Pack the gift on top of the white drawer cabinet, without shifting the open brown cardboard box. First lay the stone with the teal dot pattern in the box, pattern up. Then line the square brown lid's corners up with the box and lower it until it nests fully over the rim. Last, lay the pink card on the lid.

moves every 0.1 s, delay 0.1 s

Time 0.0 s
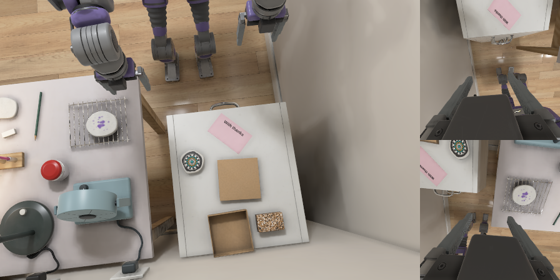C580 R446691319500600500401500488080e425598416 L529682350500600500401500488080e508592448

hold
R500496499 L500496499
R500488498e500489499 L500488498e500490500
R500480498499500500500e500478498 L500480498e500479499
R501476497e500471497 L501477497499500500500e500473499
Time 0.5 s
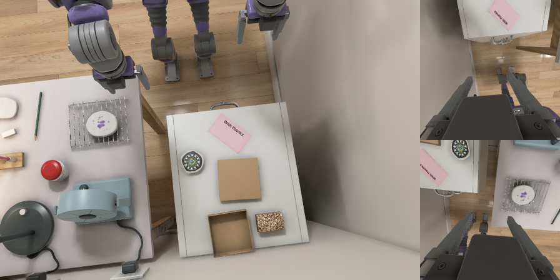C580 R446687319500600499401500488080e425597416 L529678349500600500401500488080e508591448

R501482498e501473496 L501482498e500475498
R500489502501500500500e501478495 L500488502501500500500e500480498
R499497505 L499497505
R499502503
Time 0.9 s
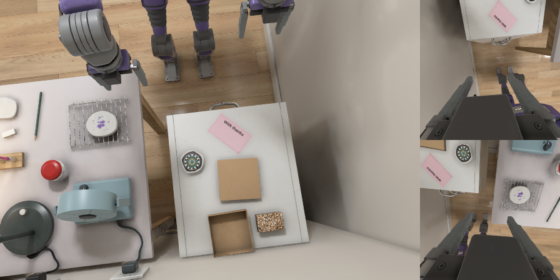C580 R446680318500600499401500488080e425585415 L530671349500600500401500488080e508581447

hold
hold
hold
R496500497 L497504494499499500500
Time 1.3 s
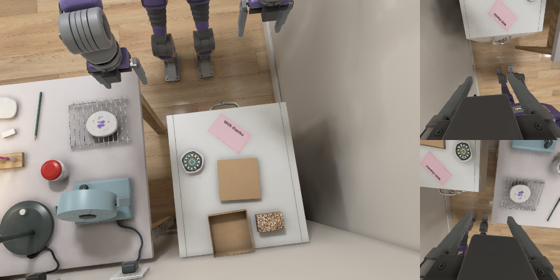C580 R446681319500600500401500488080e425585415 L529672350500600500401500488080e508580447

R489500497 L492508490497499499500
R479500497 L485514482493498498500
R470499495 L479520474490496497500
R461500491 L474524467488495497500
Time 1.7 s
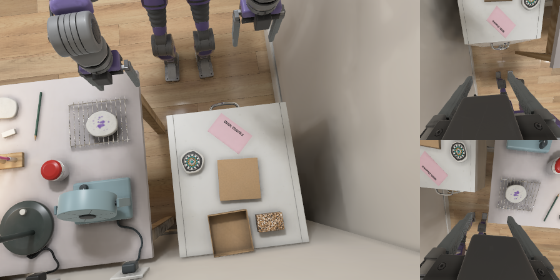C580 R440681318500600500401500488080e425585414 L525677344502600493401501485080e509580445

R457500490 L472526464487496496500
R459500491 L471527464486496496500
R465500493 L471527464486495497500
R475500495 L472527464486495497500
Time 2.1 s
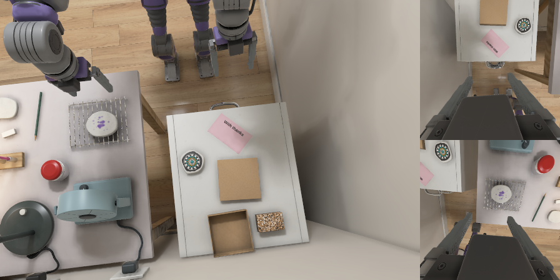C580 R423681314500600500401500488080e422585412 L513688329509596474402503478080e509581437

R485500497 L472527464487495497500
R493500498 L471527465487495496500
L471527465486495496500
L472526464486496497500
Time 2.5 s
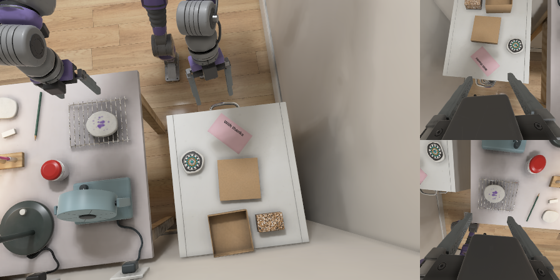C580 R417681313500600500401500488080e420586411 L501700314517589457405504470080e506586422

L472526464487496497500
L472526465487495496500
L472526465487495496500
L473527466487496497500
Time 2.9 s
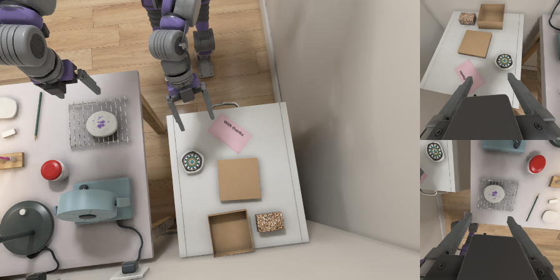C580 R417681313500600500401500488080e421586411 L488712298525577442407502463080e497595405

L477528467489496497500
L488529472493497498500
L499528477496499499500
L505522484
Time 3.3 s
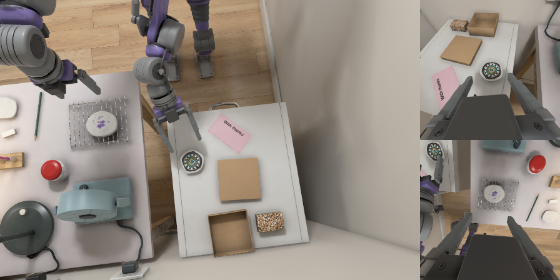C580 R417681313500600500401500488080e421586411 L481724285531568433409500458080e488611390

L504515491
L502507496
hold
hold
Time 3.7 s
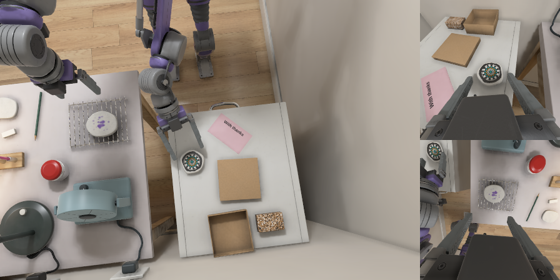C580 R417681313500600500401500488080e421586411 L482729281531567432409500458080e487618385

hold
L501503498
L503506495
L505509491
L505511489
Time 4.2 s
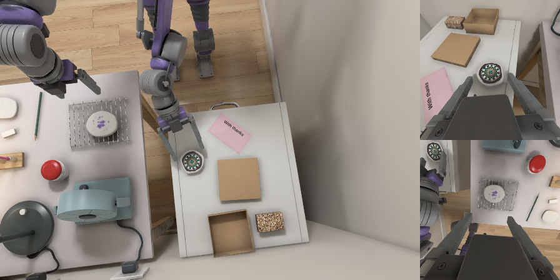C580 R417681313500600500401500488080e421586411 L483731280531567433409500458080e487619384

L505511489
L504509491
L503507493
L503506494
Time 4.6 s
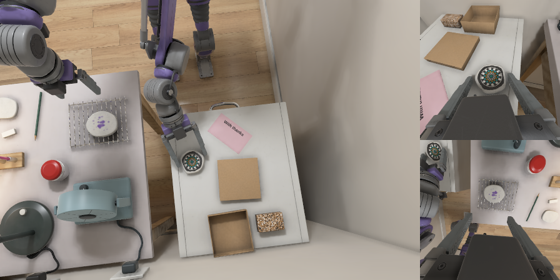C580 R417681313500600500401500488080e421586411 L485735276531567433409500458080e488623381

hold
L501501499
L500500500500500500481
hold
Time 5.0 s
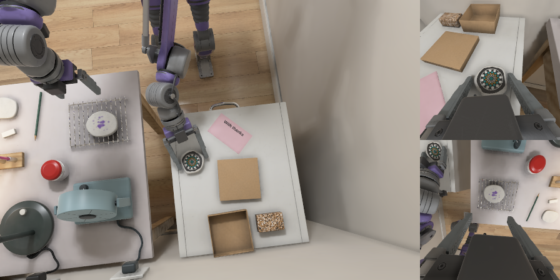C580 R417681313500600500401500488080e421586411 L486736274531567433409500458080e488625380

hold
hold
hold
hold
L500493500
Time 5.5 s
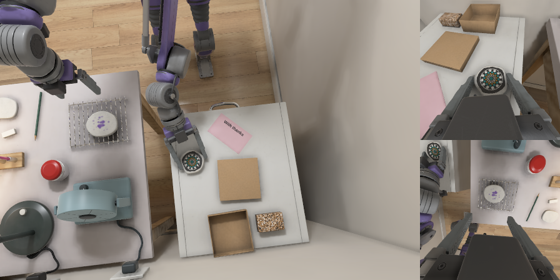C580 R417681313500600500401500488080e421586411 L486737274531567433409500458074e488625380

L500485500
L501471498
L503462494500501500500
L512467480500503500500
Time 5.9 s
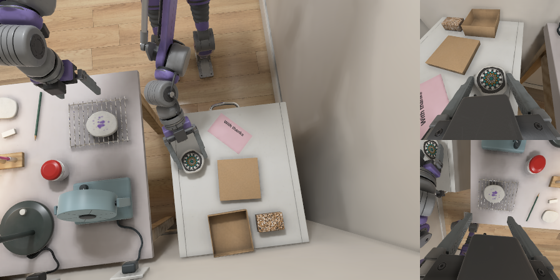C580 R417681313500600500401500488080e421586411 L486730274531567433409500458074e489621382

L520479465499506500500
L526491455499507500500
L527498453499508500500
L527501452500508500500
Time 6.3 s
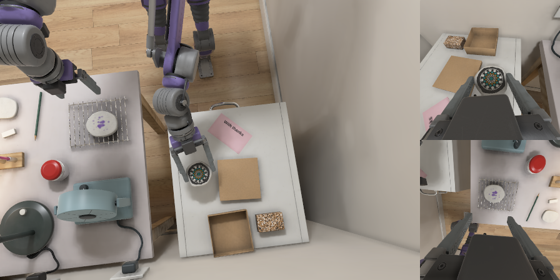C580 R417681313500600500401500488080e421586411 L493720261526567431406500465074e495619382

L527501453500508500500
L528501453499508500500
L527501453499508500500
L525503455499507500500
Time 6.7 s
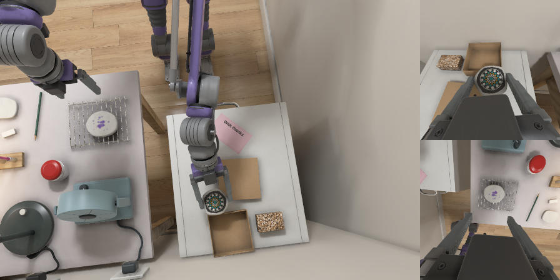C580 R417681313500600500401500488080e421586411 L505721241518568429403500476074e502630375

L521505460499506500500
L514507472
L506508484
L501506493
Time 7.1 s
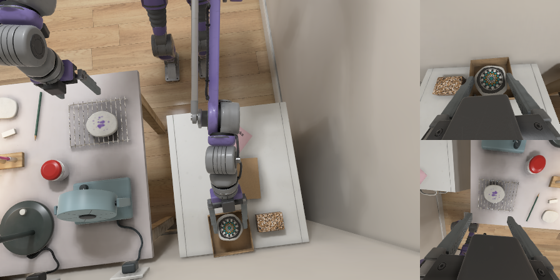C580 R417681313500600500401500488080e421586411 L514723224512567427401500484074e508649368

hold
hold
hold
L498504500
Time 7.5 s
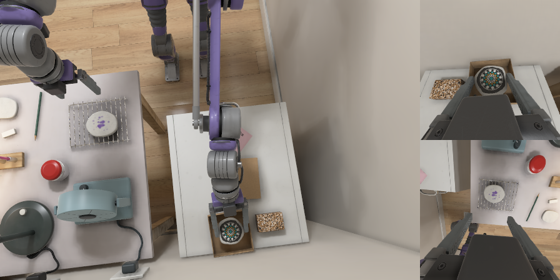C580 R417681313500600500401500488080e421586411 L515724222512567427401500484074e508653368

L498508500500501500500
L498514501
L500519501
L500520500
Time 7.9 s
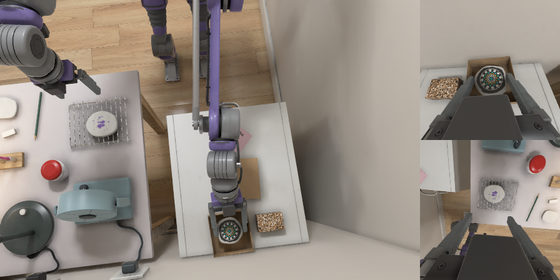C580 R417681313500600500401500488080e421586411 L514728222512567427401500484074e508655367

L500517500
L500512500
L500508500500500500510
L500504500500500500506
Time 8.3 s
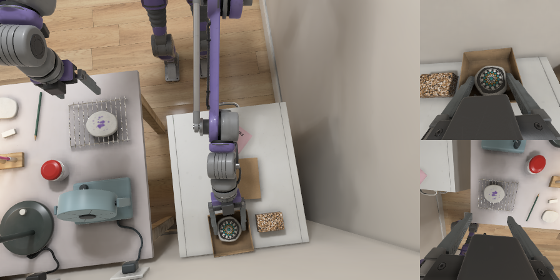C580 R417681313500600500401500488080e421586411 L514735222512567427401500484074e508662367

hold
hold
hold
hold
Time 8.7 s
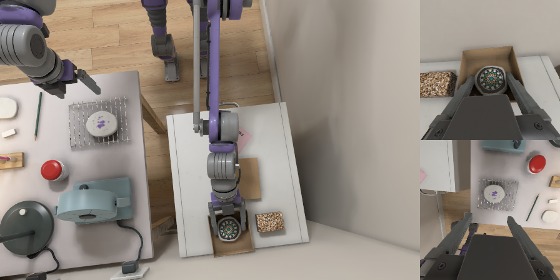C580 R417681313500600500401500488080e421586411 L514736222512567427401500484076e508663367

hold
hold
L500493501
L499485502
L499474504
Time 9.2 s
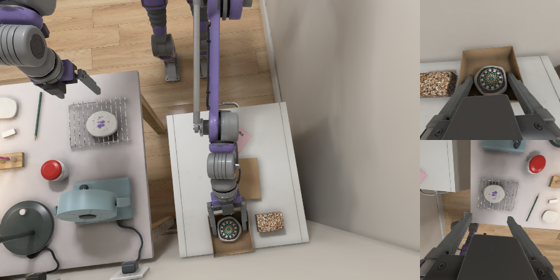C580 R417681313500600500401500488080e421586411 L514735223512567427401500484080e508661367

L498467507501500500488
L495469518504501501500
L490478530507502501461
L485490542511503502500
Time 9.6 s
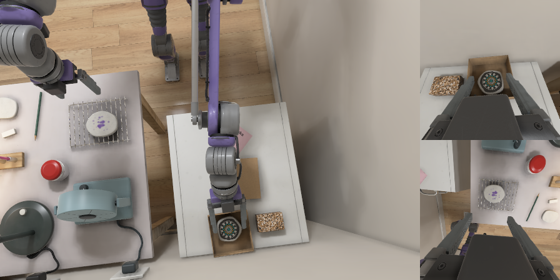C580 R417681313500600500401500488080e421586411 L513723227511569428401500485067e507646369

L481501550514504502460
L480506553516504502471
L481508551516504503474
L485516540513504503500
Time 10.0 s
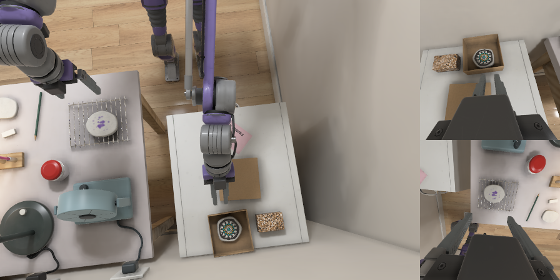C580 R417681313500600500401500488080e421586411 L505722247506581442401500490012e506627376

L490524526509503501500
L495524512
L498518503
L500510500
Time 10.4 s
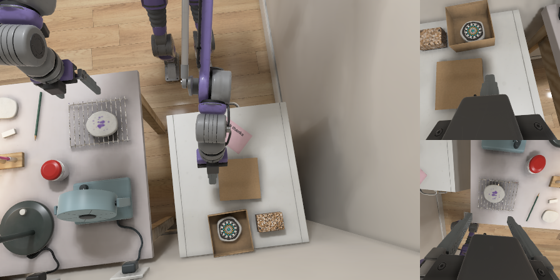C580 R417681313500600500401500488080e421586411 L501730259502588453400498494000e505625377

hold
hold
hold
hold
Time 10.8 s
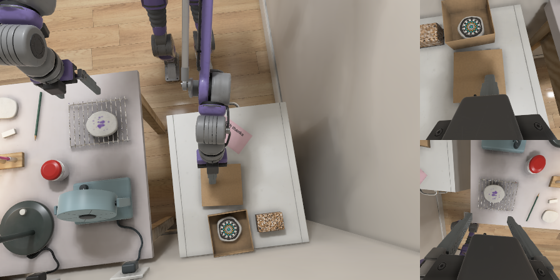C580 R417681313500600500401500488080e421586411 L501732259502588453400498494000e505627376

L494500498
L487499496
L477499493500501501500
L470500491
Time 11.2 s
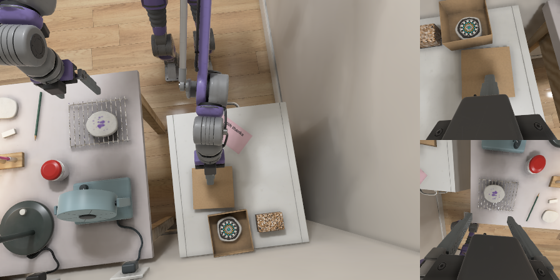C580 R417681313500600500401500488080e421586411 L498732258501588453400498494000e504627376

L474500492500501500500
L482500494
L491500497
L497500499
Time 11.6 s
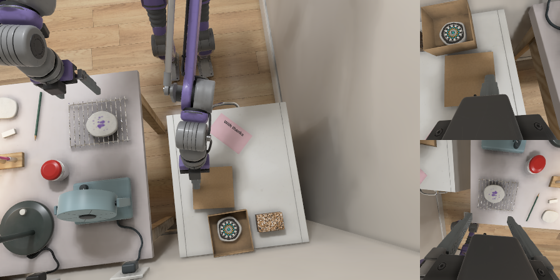C580 R417681313500600500401500488080e421586411 L488732255500588453400498495000e500631375

hold
hold
L497500499
L493500498
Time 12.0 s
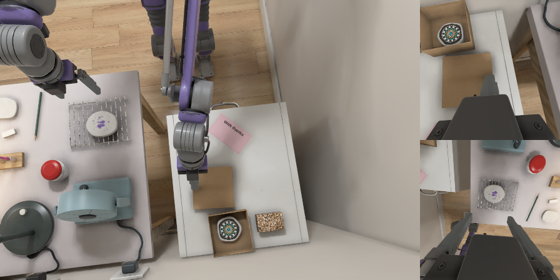C580 R417681313500600500401500488080e421586411 L487732255500588453400498495000e499631375

L488500497
L486500495
L488500496
L492500497
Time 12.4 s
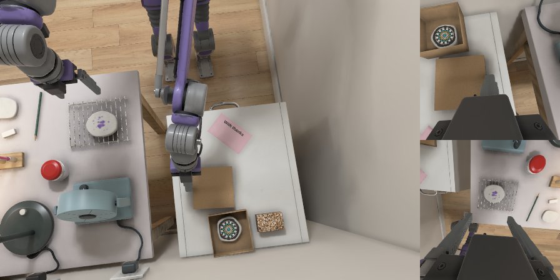C580 R417681313500600500401500488080e421586411 L482732253500588453400498495000e497633374

L495500499
hold
L500500500
hold
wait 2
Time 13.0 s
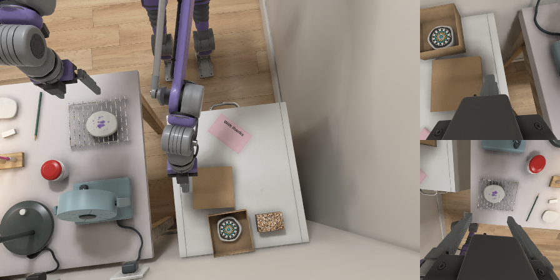C580 R417681313500600500401500488080e421586411 L480732253500588453400498495000e496634374

L500504500
L501508500
L504511500
L508512500
L515508501
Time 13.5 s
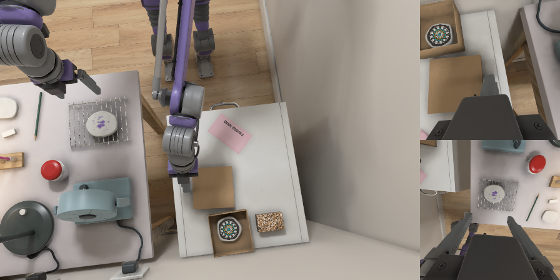C580 R417681313500600500401500488080e421586411 L481735253500588453400498495000e496636373

L521503502
L526500502
L528500502
L528500501
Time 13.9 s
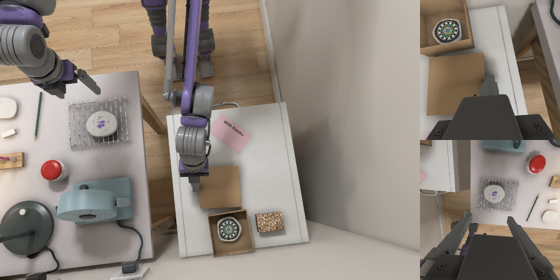C580 R417681313500600500401500488080e421586411 L489737253500588453400498495000e500635373

L528500501500501500500
L528500501
L528500502
L528500502
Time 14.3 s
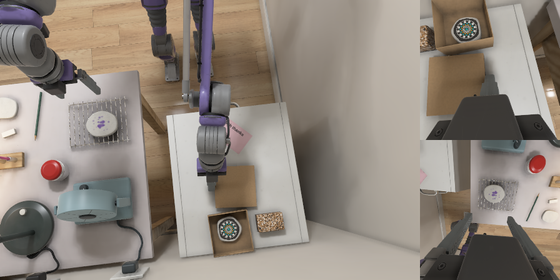C580 R417681313500600500401500488080e421586411 L501737254500588453400498496000e506634373

L528500501
L528500501501501500500
L528500501
L528500501
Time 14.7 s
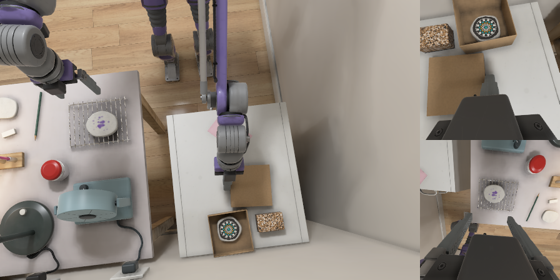C580 R417681313500600500401500488080e421586411 L513737254499588453400498497000e511633373

L528500501
L527500501
L528500501500501500500
L528500501
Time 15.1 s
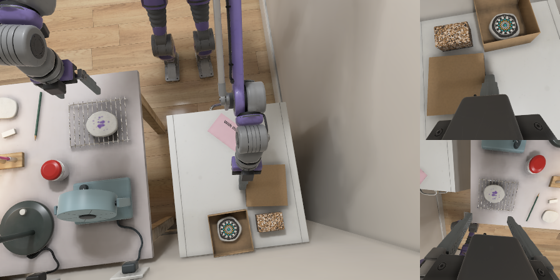C580 R417681313500600500401500488080e421586411 L526737255499589454400498497000e517634373

L529500501
L527500501
L524500501
L518500501
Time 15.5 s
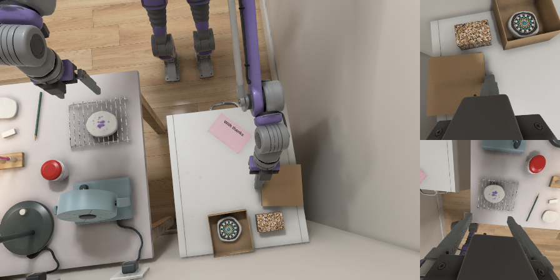C580 R417681313500600500401500488080e421586411 L537737255499589454400497498000e522635374

L511500500
L505500500
L502500500
hold
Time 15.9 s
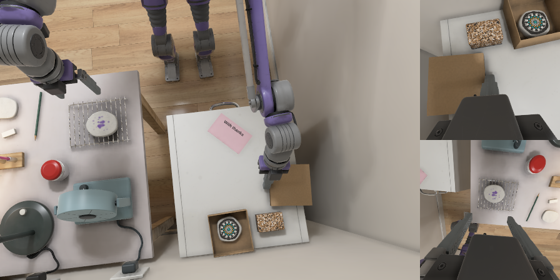C580 R417681313500600500401500488080e421586411 L543737255499589454400497498000e524636374

hold
L498499500
L496496500499500500510
L497488500498498503506
L499480500497495506500
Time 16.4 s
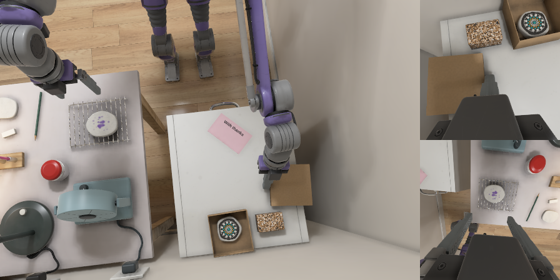C580 R417681313500600500401500488080e421586411 L542736255499588453400497498000e524635374

L502478502495492509500
L505481504493491512507
L509489507492490513500
L512496509493490513500
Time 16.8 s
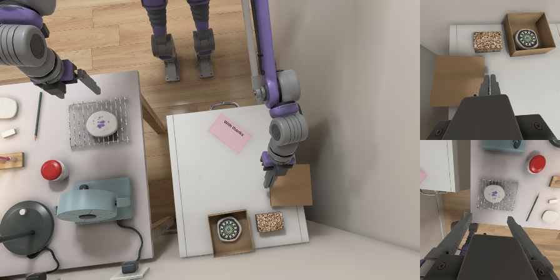C580 R417681313500600500401500488080e421586411 L543728256493584447402484488002e526628377

L512499511493490514500
L513499511493489514506
L513499511493489513500
L514499511493490513500
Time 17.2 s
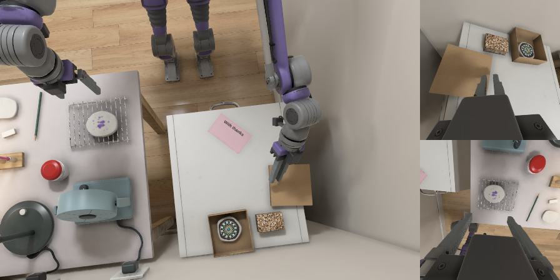C580 R417681313500600500401500488080e421586411 L548727261486576436410463476014e530625381

L514499511493490513500
L514499511493490513506
L513499511493490513500
L514499511493490513500
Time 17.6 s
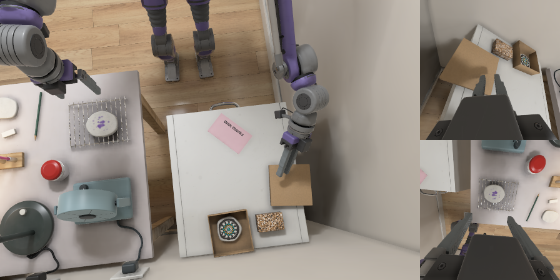C580 R417681313500600500401500488080e421586411 L554726265483565426423444468020e535623383

L514499510493489513500
L514499510493489513506
L515499511493490513500
L515499512493490513500
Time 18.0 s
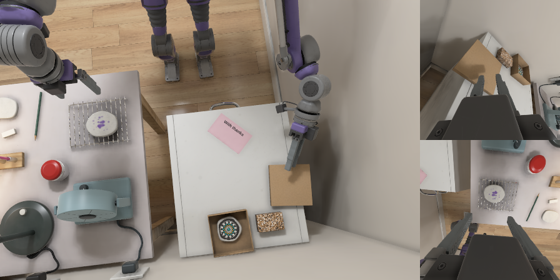C580 R417681313500600500401500488080e421586411 L560725270484554417442427464026e539624384

L515499512493490513500
L514499511493490513506
L514499511492489513500
L515500511493489513500
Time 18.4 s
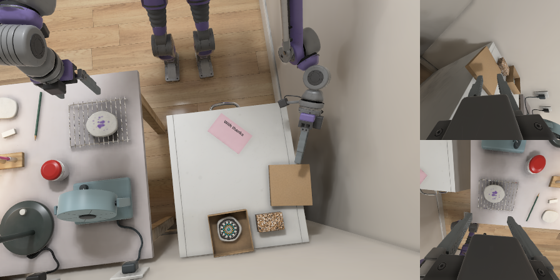C580 R417681313500600500401500488080e421586411 L566725275488542410463414465032e543627385

L514504508493490513500
L512510504493490513500
L508519497493490512500
L505526491494492511500
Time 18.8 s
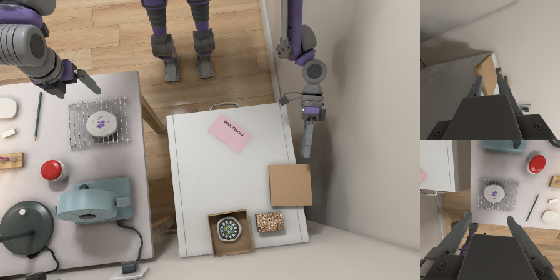C580 R417681313500600500401500488080e421586411 L572727279495530405486405471032e546632383

R500500500 L502524490496494508500
L500516493498496505500
L499507497499498502500
hold
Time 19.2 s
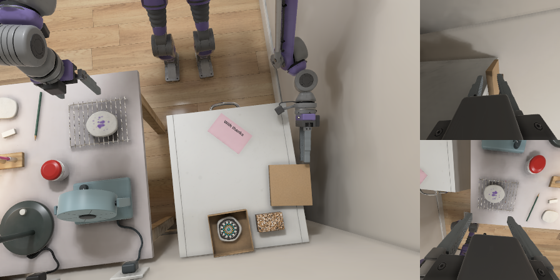C580 R417681313500600500401500488080e421586411 L574736275501523403500403477032e546644379

L501500500
hold
hold
hold
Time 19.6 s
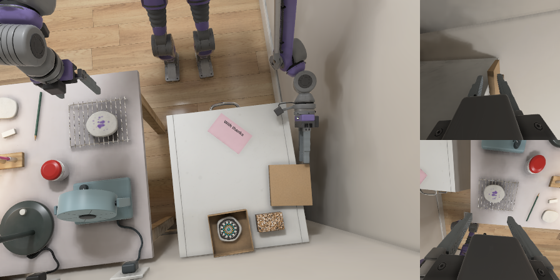C580 R417681313500600500401500488080e421586411 L574737275502523403501403477032e546645379

L500500498
L500500495
L499500493
L500500494
L500500496
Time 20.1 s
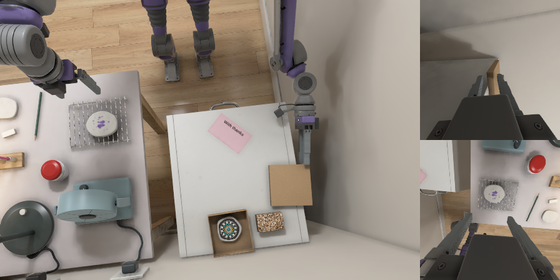C580 R417681313500600500401500488080e421586411 L574737273502523403500403477032e546645378

hold
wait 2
L500500500500500500497
hold
hold
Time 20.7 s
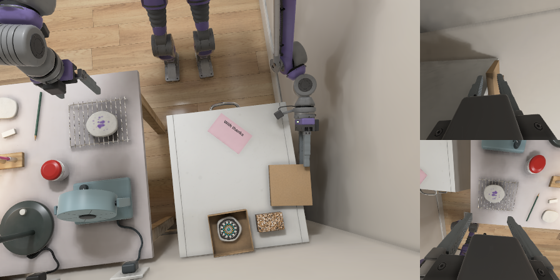C580 R417681313500600500401500488080e421586411 L574736272502523403500403477032e546646378

L500500500500500500497
hold
L500500500500500500497
hold
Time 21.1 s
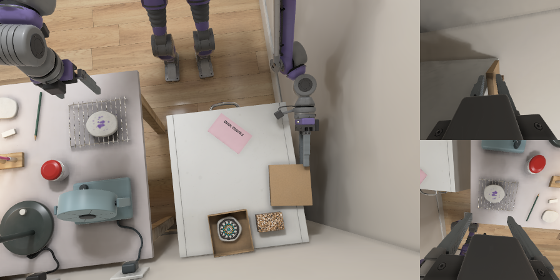C580 R417681313500600500401500488080e421586411 L574736272502523403500403477026e546646378

L500500500500500500497
hold
L500500500500500500497
hold
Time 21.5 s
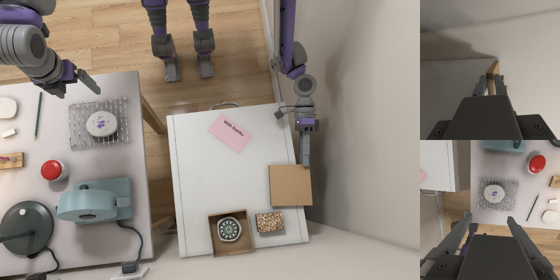C580 R417681313500600500401500488080e421586411 L574736272502523403500403477020e546646378

L500500500500500500497
hold
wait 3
L500495500
L500488500
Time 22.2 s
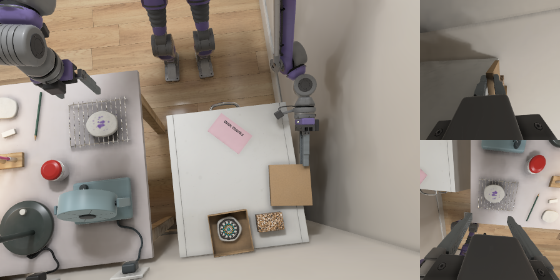C580 R417681313500600500401500488080e421586411 L574737272502523403500403477016e546646378

L500477500
L498470499
L489469493500499500500
L477474485500498500500
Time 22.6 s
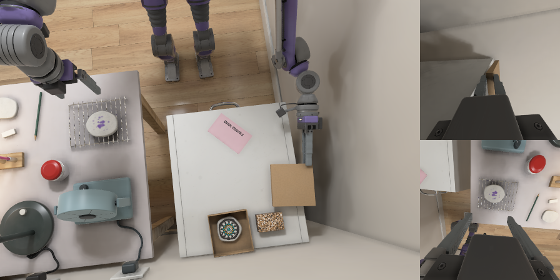C580 R417681313500600500401500488080e421586411 L573728272502523403501403477016e545638380

L465485477499497500500
L459495472499496500500
L456500471500496500500
L456500471500497500500
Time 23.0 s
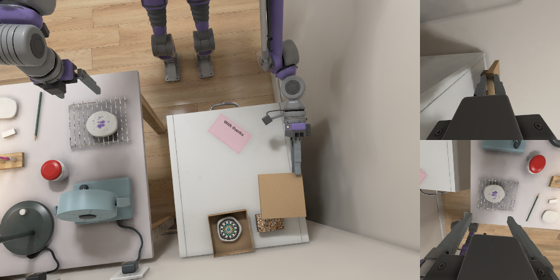C580 R417681313500600500401500488080e421586411 L560721263506523403502403477016e535632378

L461500475500497500500
L468500479500497500500
L471500481500498500500
L473500482500498500500
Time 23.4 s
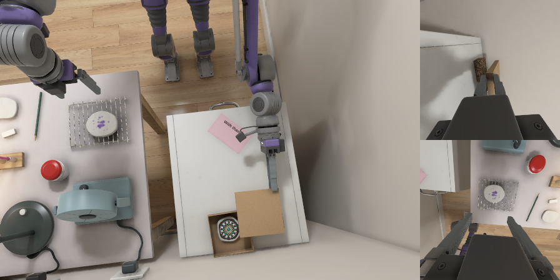C580 R417681313500600500401500488080e421586411 L544721252510523403503403477016e524634374

L474500483500498500500
L475500484500498500500
L476502484500498500500
L476504484499498500500
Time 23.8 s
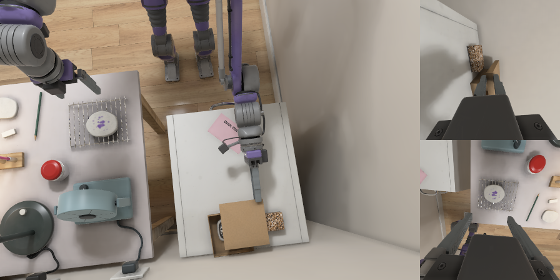C580 R417681313500600500401500488080e421586411 L532721245513523404503403477016e517637372

L479507486499498500500
L489510492
L497510498
hold
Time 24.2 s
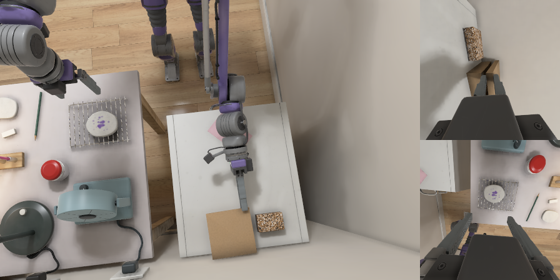C580 R417681313500600500401500488080e421586411 L524724239515522404503403478016e512643370

hold
hold
L501502499501500500500
L501503498
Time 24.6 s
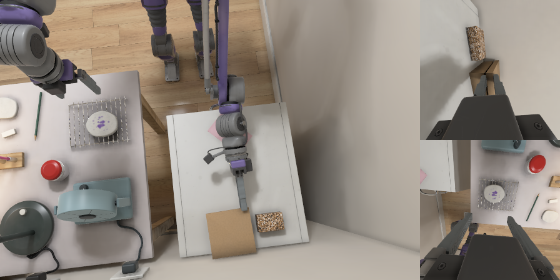C580 R417681313500600500401500488080e421586411 L524725239515522404503403478016e512644370

L501503498
L500502499
L500501499
hold
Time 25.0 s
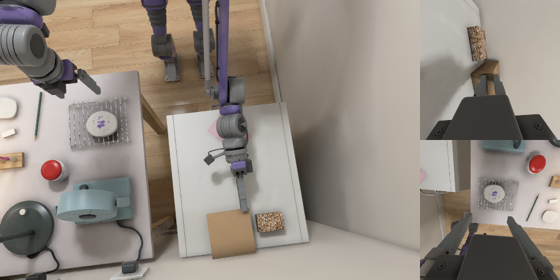C580 R417681313500600500401500488080e421586411 L524726238515523404503403477016e512645369

hold
hold
L502500500500501500500
L503500500499501501500
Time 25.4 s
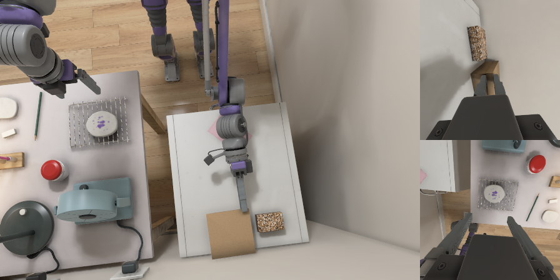C580 R417681313500600500401500488080e421586411 L524726238515523404503403477016e512645369

L503501500499501503500
L501503500499500505500
L501503500499500506500
L500503500499500506500
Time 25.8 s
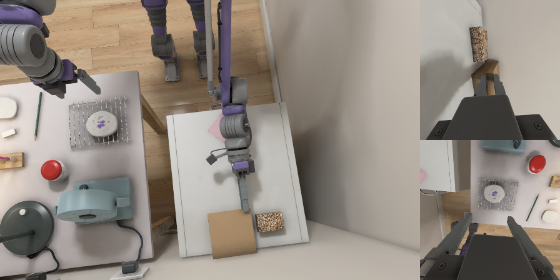C580 R417681313500600500401500488080e421586411 L525727238513523403508403478016e513646369

L501502500500500504500
L500501500
hold
hold
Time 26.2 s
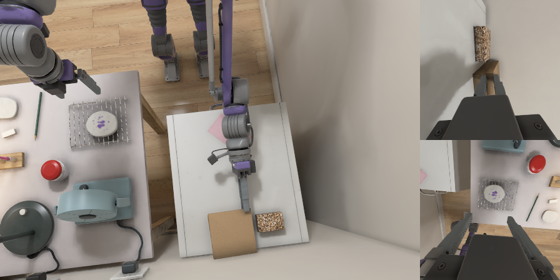C580 R417681313500600500401500488080e421586411 L525728238512523403513403479016e514646369

L498500501499500500500
L498501501499499500500
L497501501
L497500502500498500500
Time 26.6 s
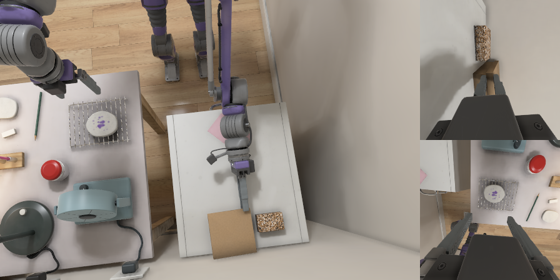C580 R417681313500600500401500488080e421586411 L525728238513522403513403480016e513646369

L498500502
L499500501500499500500
L500500501
hold
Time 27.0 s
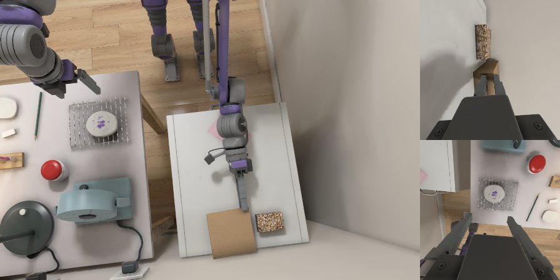C580 R417681313500600500401500488080e421586411 L524728239515522404513403480016e512646369

hold
hold
L499501500500500499500
L499501500501500497500
L499501499501500496500
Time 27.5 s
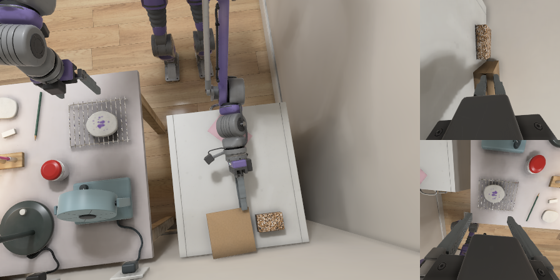C580 R417681313500600500401500488080e421586411 L524728239515522404512403480016e512646369

L499501499500500496500
L499502500500500496500
L500502500501500496500
L500503500501500497500
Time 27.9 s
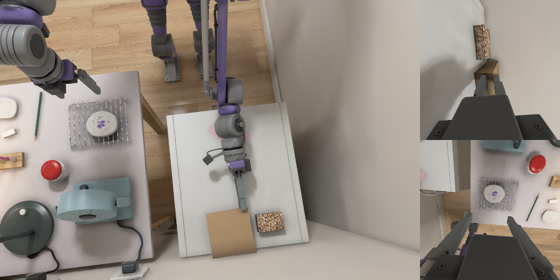C580 R417681313500600500401500488080e421586411 L524729239516522404506402479016e511647369

L500504500500500498500
L500504500
L500503500
hold
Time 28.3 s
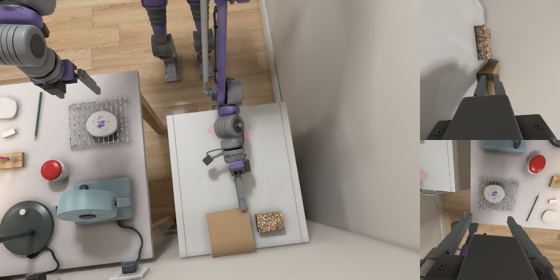C580 R417681313500600500401500488080e421586411 L524730239517522404504402479016e511648369

hold
hold
L500501500501500500514
hold
hold
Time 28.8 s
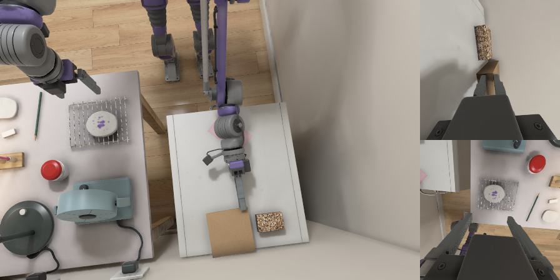C580 R417681313500600500401500488080e421586411 L524730239517522404504402478024e511649369

hold
L499498503
L498497509
L497489516502500498510
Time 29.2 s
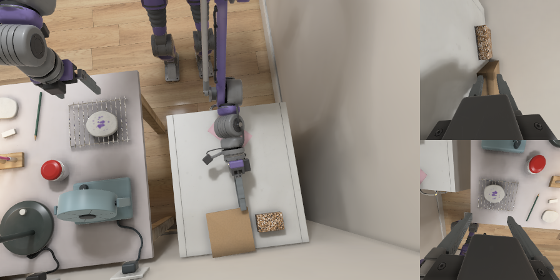C580 R417681313500600500401500488080e421586411 L524730240517522404504403478030e511648369

L496478522506500494500
L495475526509501491517
L494483528512501489500
L494492527514501488500
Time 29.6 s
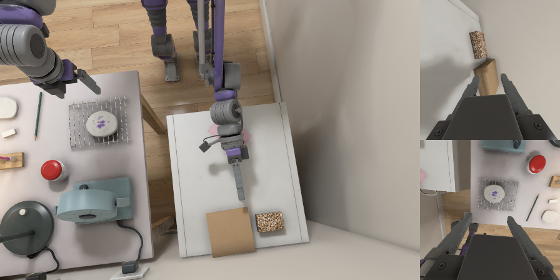C580 R417681313500600500401500488080e421586411 L522722250519530406494405469049e510635373

L493498526514502487500
L492501526514502487508
L493501527514501487500
L494501527514501488500
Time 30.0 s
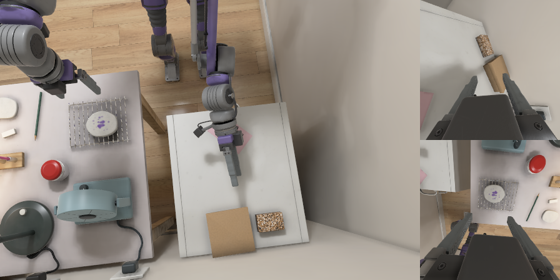C580 R417681313500600500401500488080e421586411 L519721261524545414476417450057e507623378

L494501527514501488500
L494501526514501487509
L493501526514502487500
L494501527514502487500
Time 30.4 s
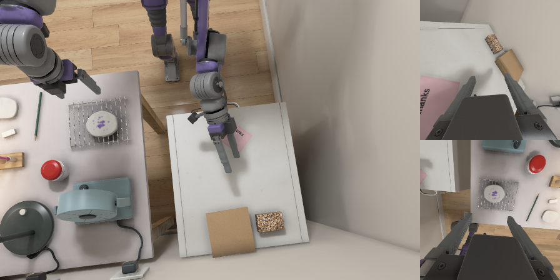C580 R417681313500600500401500488080e421586411 L516721273532556424461435435066e504615383

L494501527514501488500
L494500527514501487508
L493500527514501487500
L494500527514501487500
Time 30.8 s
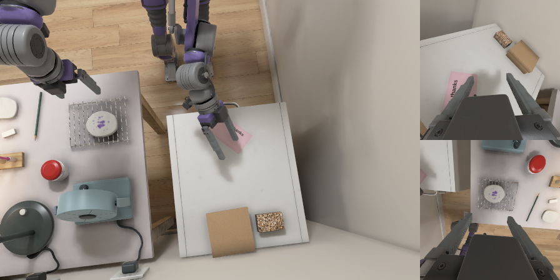C580 R417681313500600500401500488080e421586411 L513721285542564435448458425074e500610388

L494500527514501488500
L494500527514501488506
L494500527514501487500
L496508523512501489500
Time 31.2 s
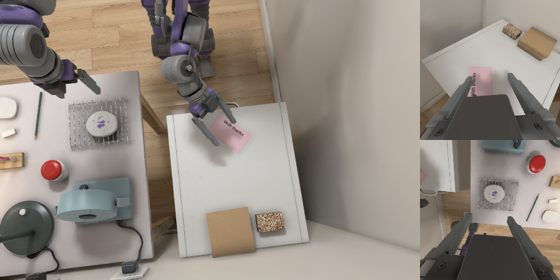C580 R417681313500600500401500488080e421586411 L510721297553567448441484420080e496608390

L499520515509501492500
L502525507506501495500
L503521501
L502514500
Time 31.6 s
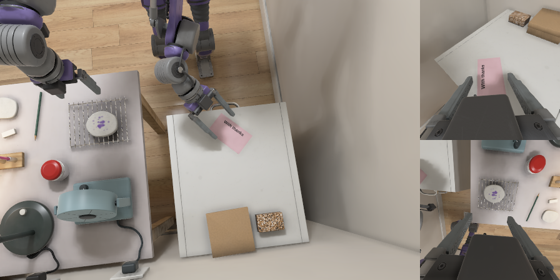C580 R417681313500600500401500488080e421586411 L510729302559567455439500421080e492613387

hold
L500501500
hold
hold
L504503497
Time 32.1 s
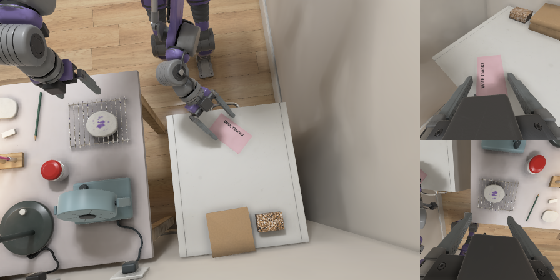C580 R417681313500600500401500488080e421586411 L510731302559567455439500421080e492615385

L508506494
L511510492
L511511491
L507510494
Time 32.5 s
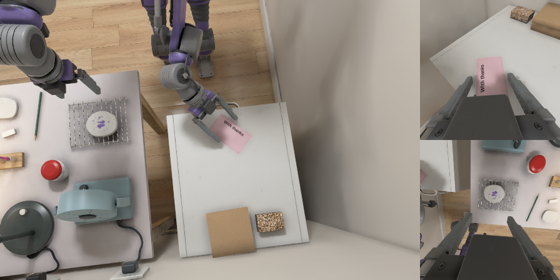C580 R417681313500600500401500488080e421586411 L513734300559567455439500420080e493618383

L503508497
hold
L500501500500499500500
L500501500500499500497
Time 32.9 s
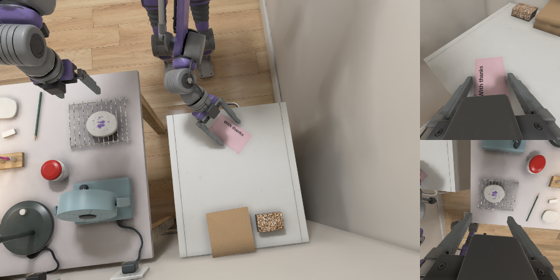C580 R417681313500600500401500488080e421586411 L515737298559567455439500421080e493620381

hold
hold
L500501500500500500497
hold
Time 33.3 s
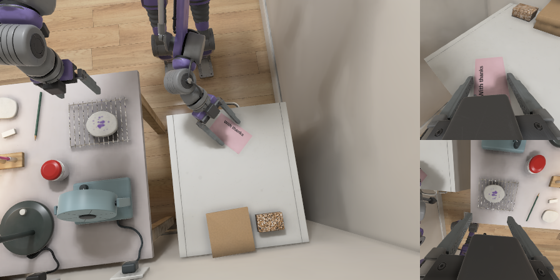C580 R417681313500600500401500488080e421586411 L515737298560567455440500420077e493621381

L500501499500500501497
hold
hold
hold
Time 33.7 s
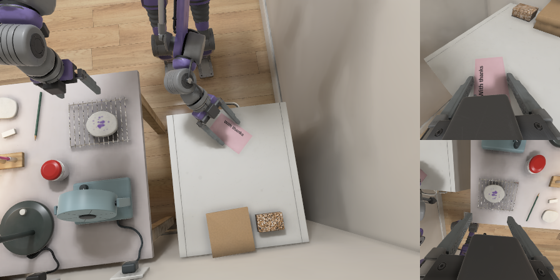C580 R417681313500600500401500488080e421586411 L515737298559567455440500420075e493620381

L500501500500500500500
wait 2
L500496500
L500489500
L500476500
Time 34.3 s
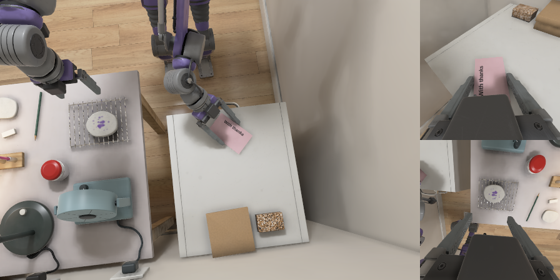C580 R417681313500600500401500488080e421586411 L515736298559567455440500420075e493620381

L500466497500501500500
L500464485500504500500
L500469471500508500500
L499481458500513500500
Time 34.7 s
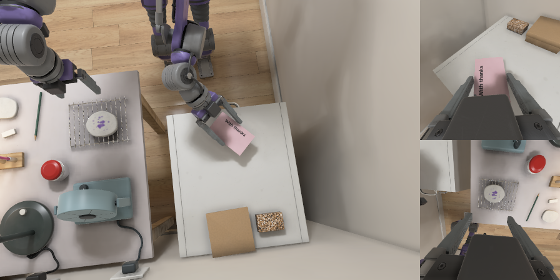C580 R417681313500600500401500488080e421586411 L515722294557567453437500422075e495611387

L499493449500515500500
L499500446499516500500
L499501446499516500500
L499501446499516500500
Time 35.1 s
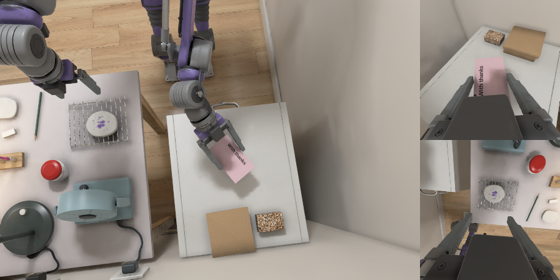C580 R417681313500600500401500488080e421586411 L515719273546567442422500438075e499614385

L499501446499517500500
L499501446500517500500
L499501447500516500500
L498501447499516500500
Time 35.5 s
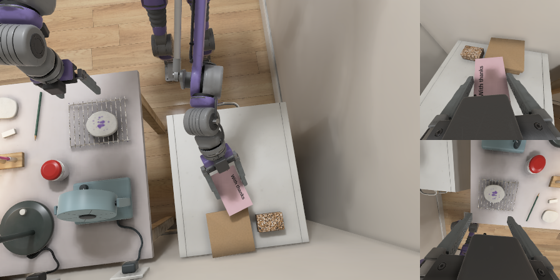C580 R417681313500600500401500488080e421586411 L515719249531568433409500458075e502623378

L498502447499516500500
L498503451499515500500
L499506459499513500500
L499509473
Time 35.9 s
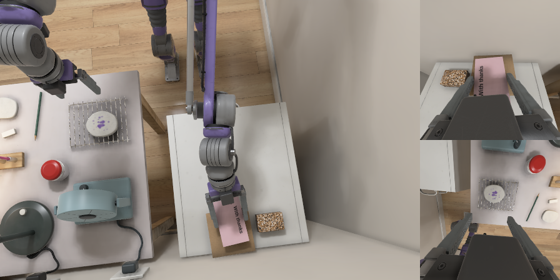C580 R417681313500600500401500488080e421586411 L514720228516567428402500479075e506640371

L500511487500503501500
L500508496
L501503499
hold
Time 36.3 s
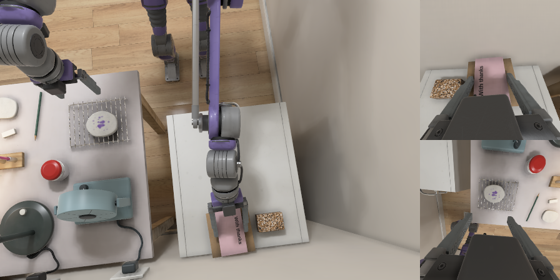C580 R417681313500600500401500488080e421586411 L514723223512567427401500483075e508652368

hold
L499504500
L499507500499500499500
L499508500
L500506500500500500505
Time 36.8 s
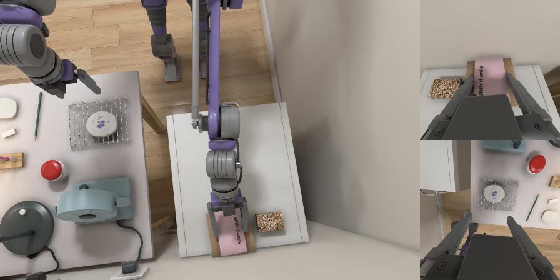C580 R417681313500600500401500488080e421586411 L514725223512567427401500483075e507653368

L500504500
hold
hold
hold
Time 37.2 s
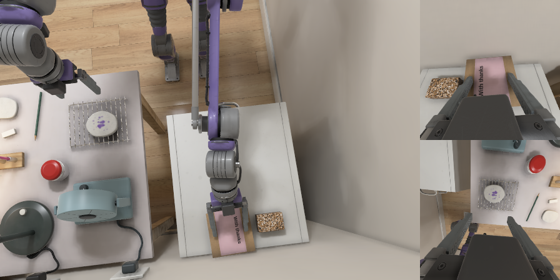C580 R417681313500600500401500488080e421586411 L514726223512567427401500483080e507654368

hold
L500495501
L500487504
L499478513
L497471523
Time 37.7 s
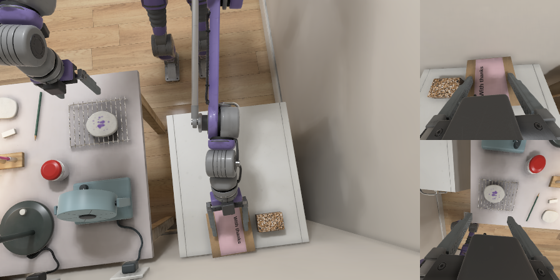C580 R417681313500600500401500488080e421586411 L514724223512567427401500483080e507651368

L496468534
L496469540
L497472540
L497476536
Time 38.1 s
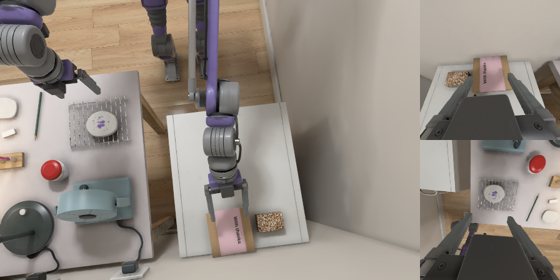C580 R417681313500600500401500488080e421586411 L512711237512567426401500484080e507627376

L497483526
L498489515
L499495506
L500499502
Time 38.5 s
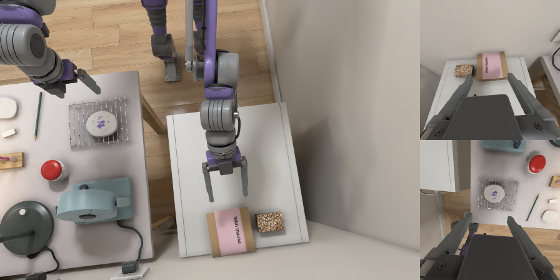C580 R417681313500600500401500488080e421586411 L511703248512567426401500483080e507614384

hold
hold
hold
hold
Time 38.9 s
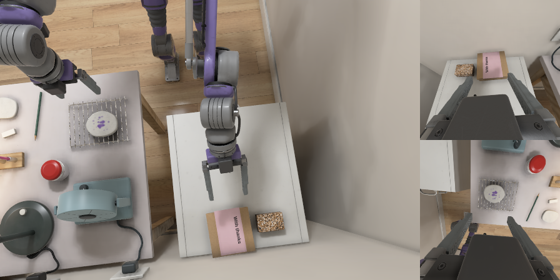C580 R417681313500600500401500488080e421586411 L511703249512567427401500483080e507613385

hold
hold
hold
hold
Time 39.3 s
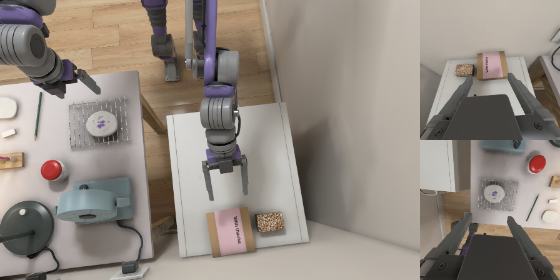C580 R417681313500600500401500488080e421586411 L511703249512567427401500483080e507613385

done
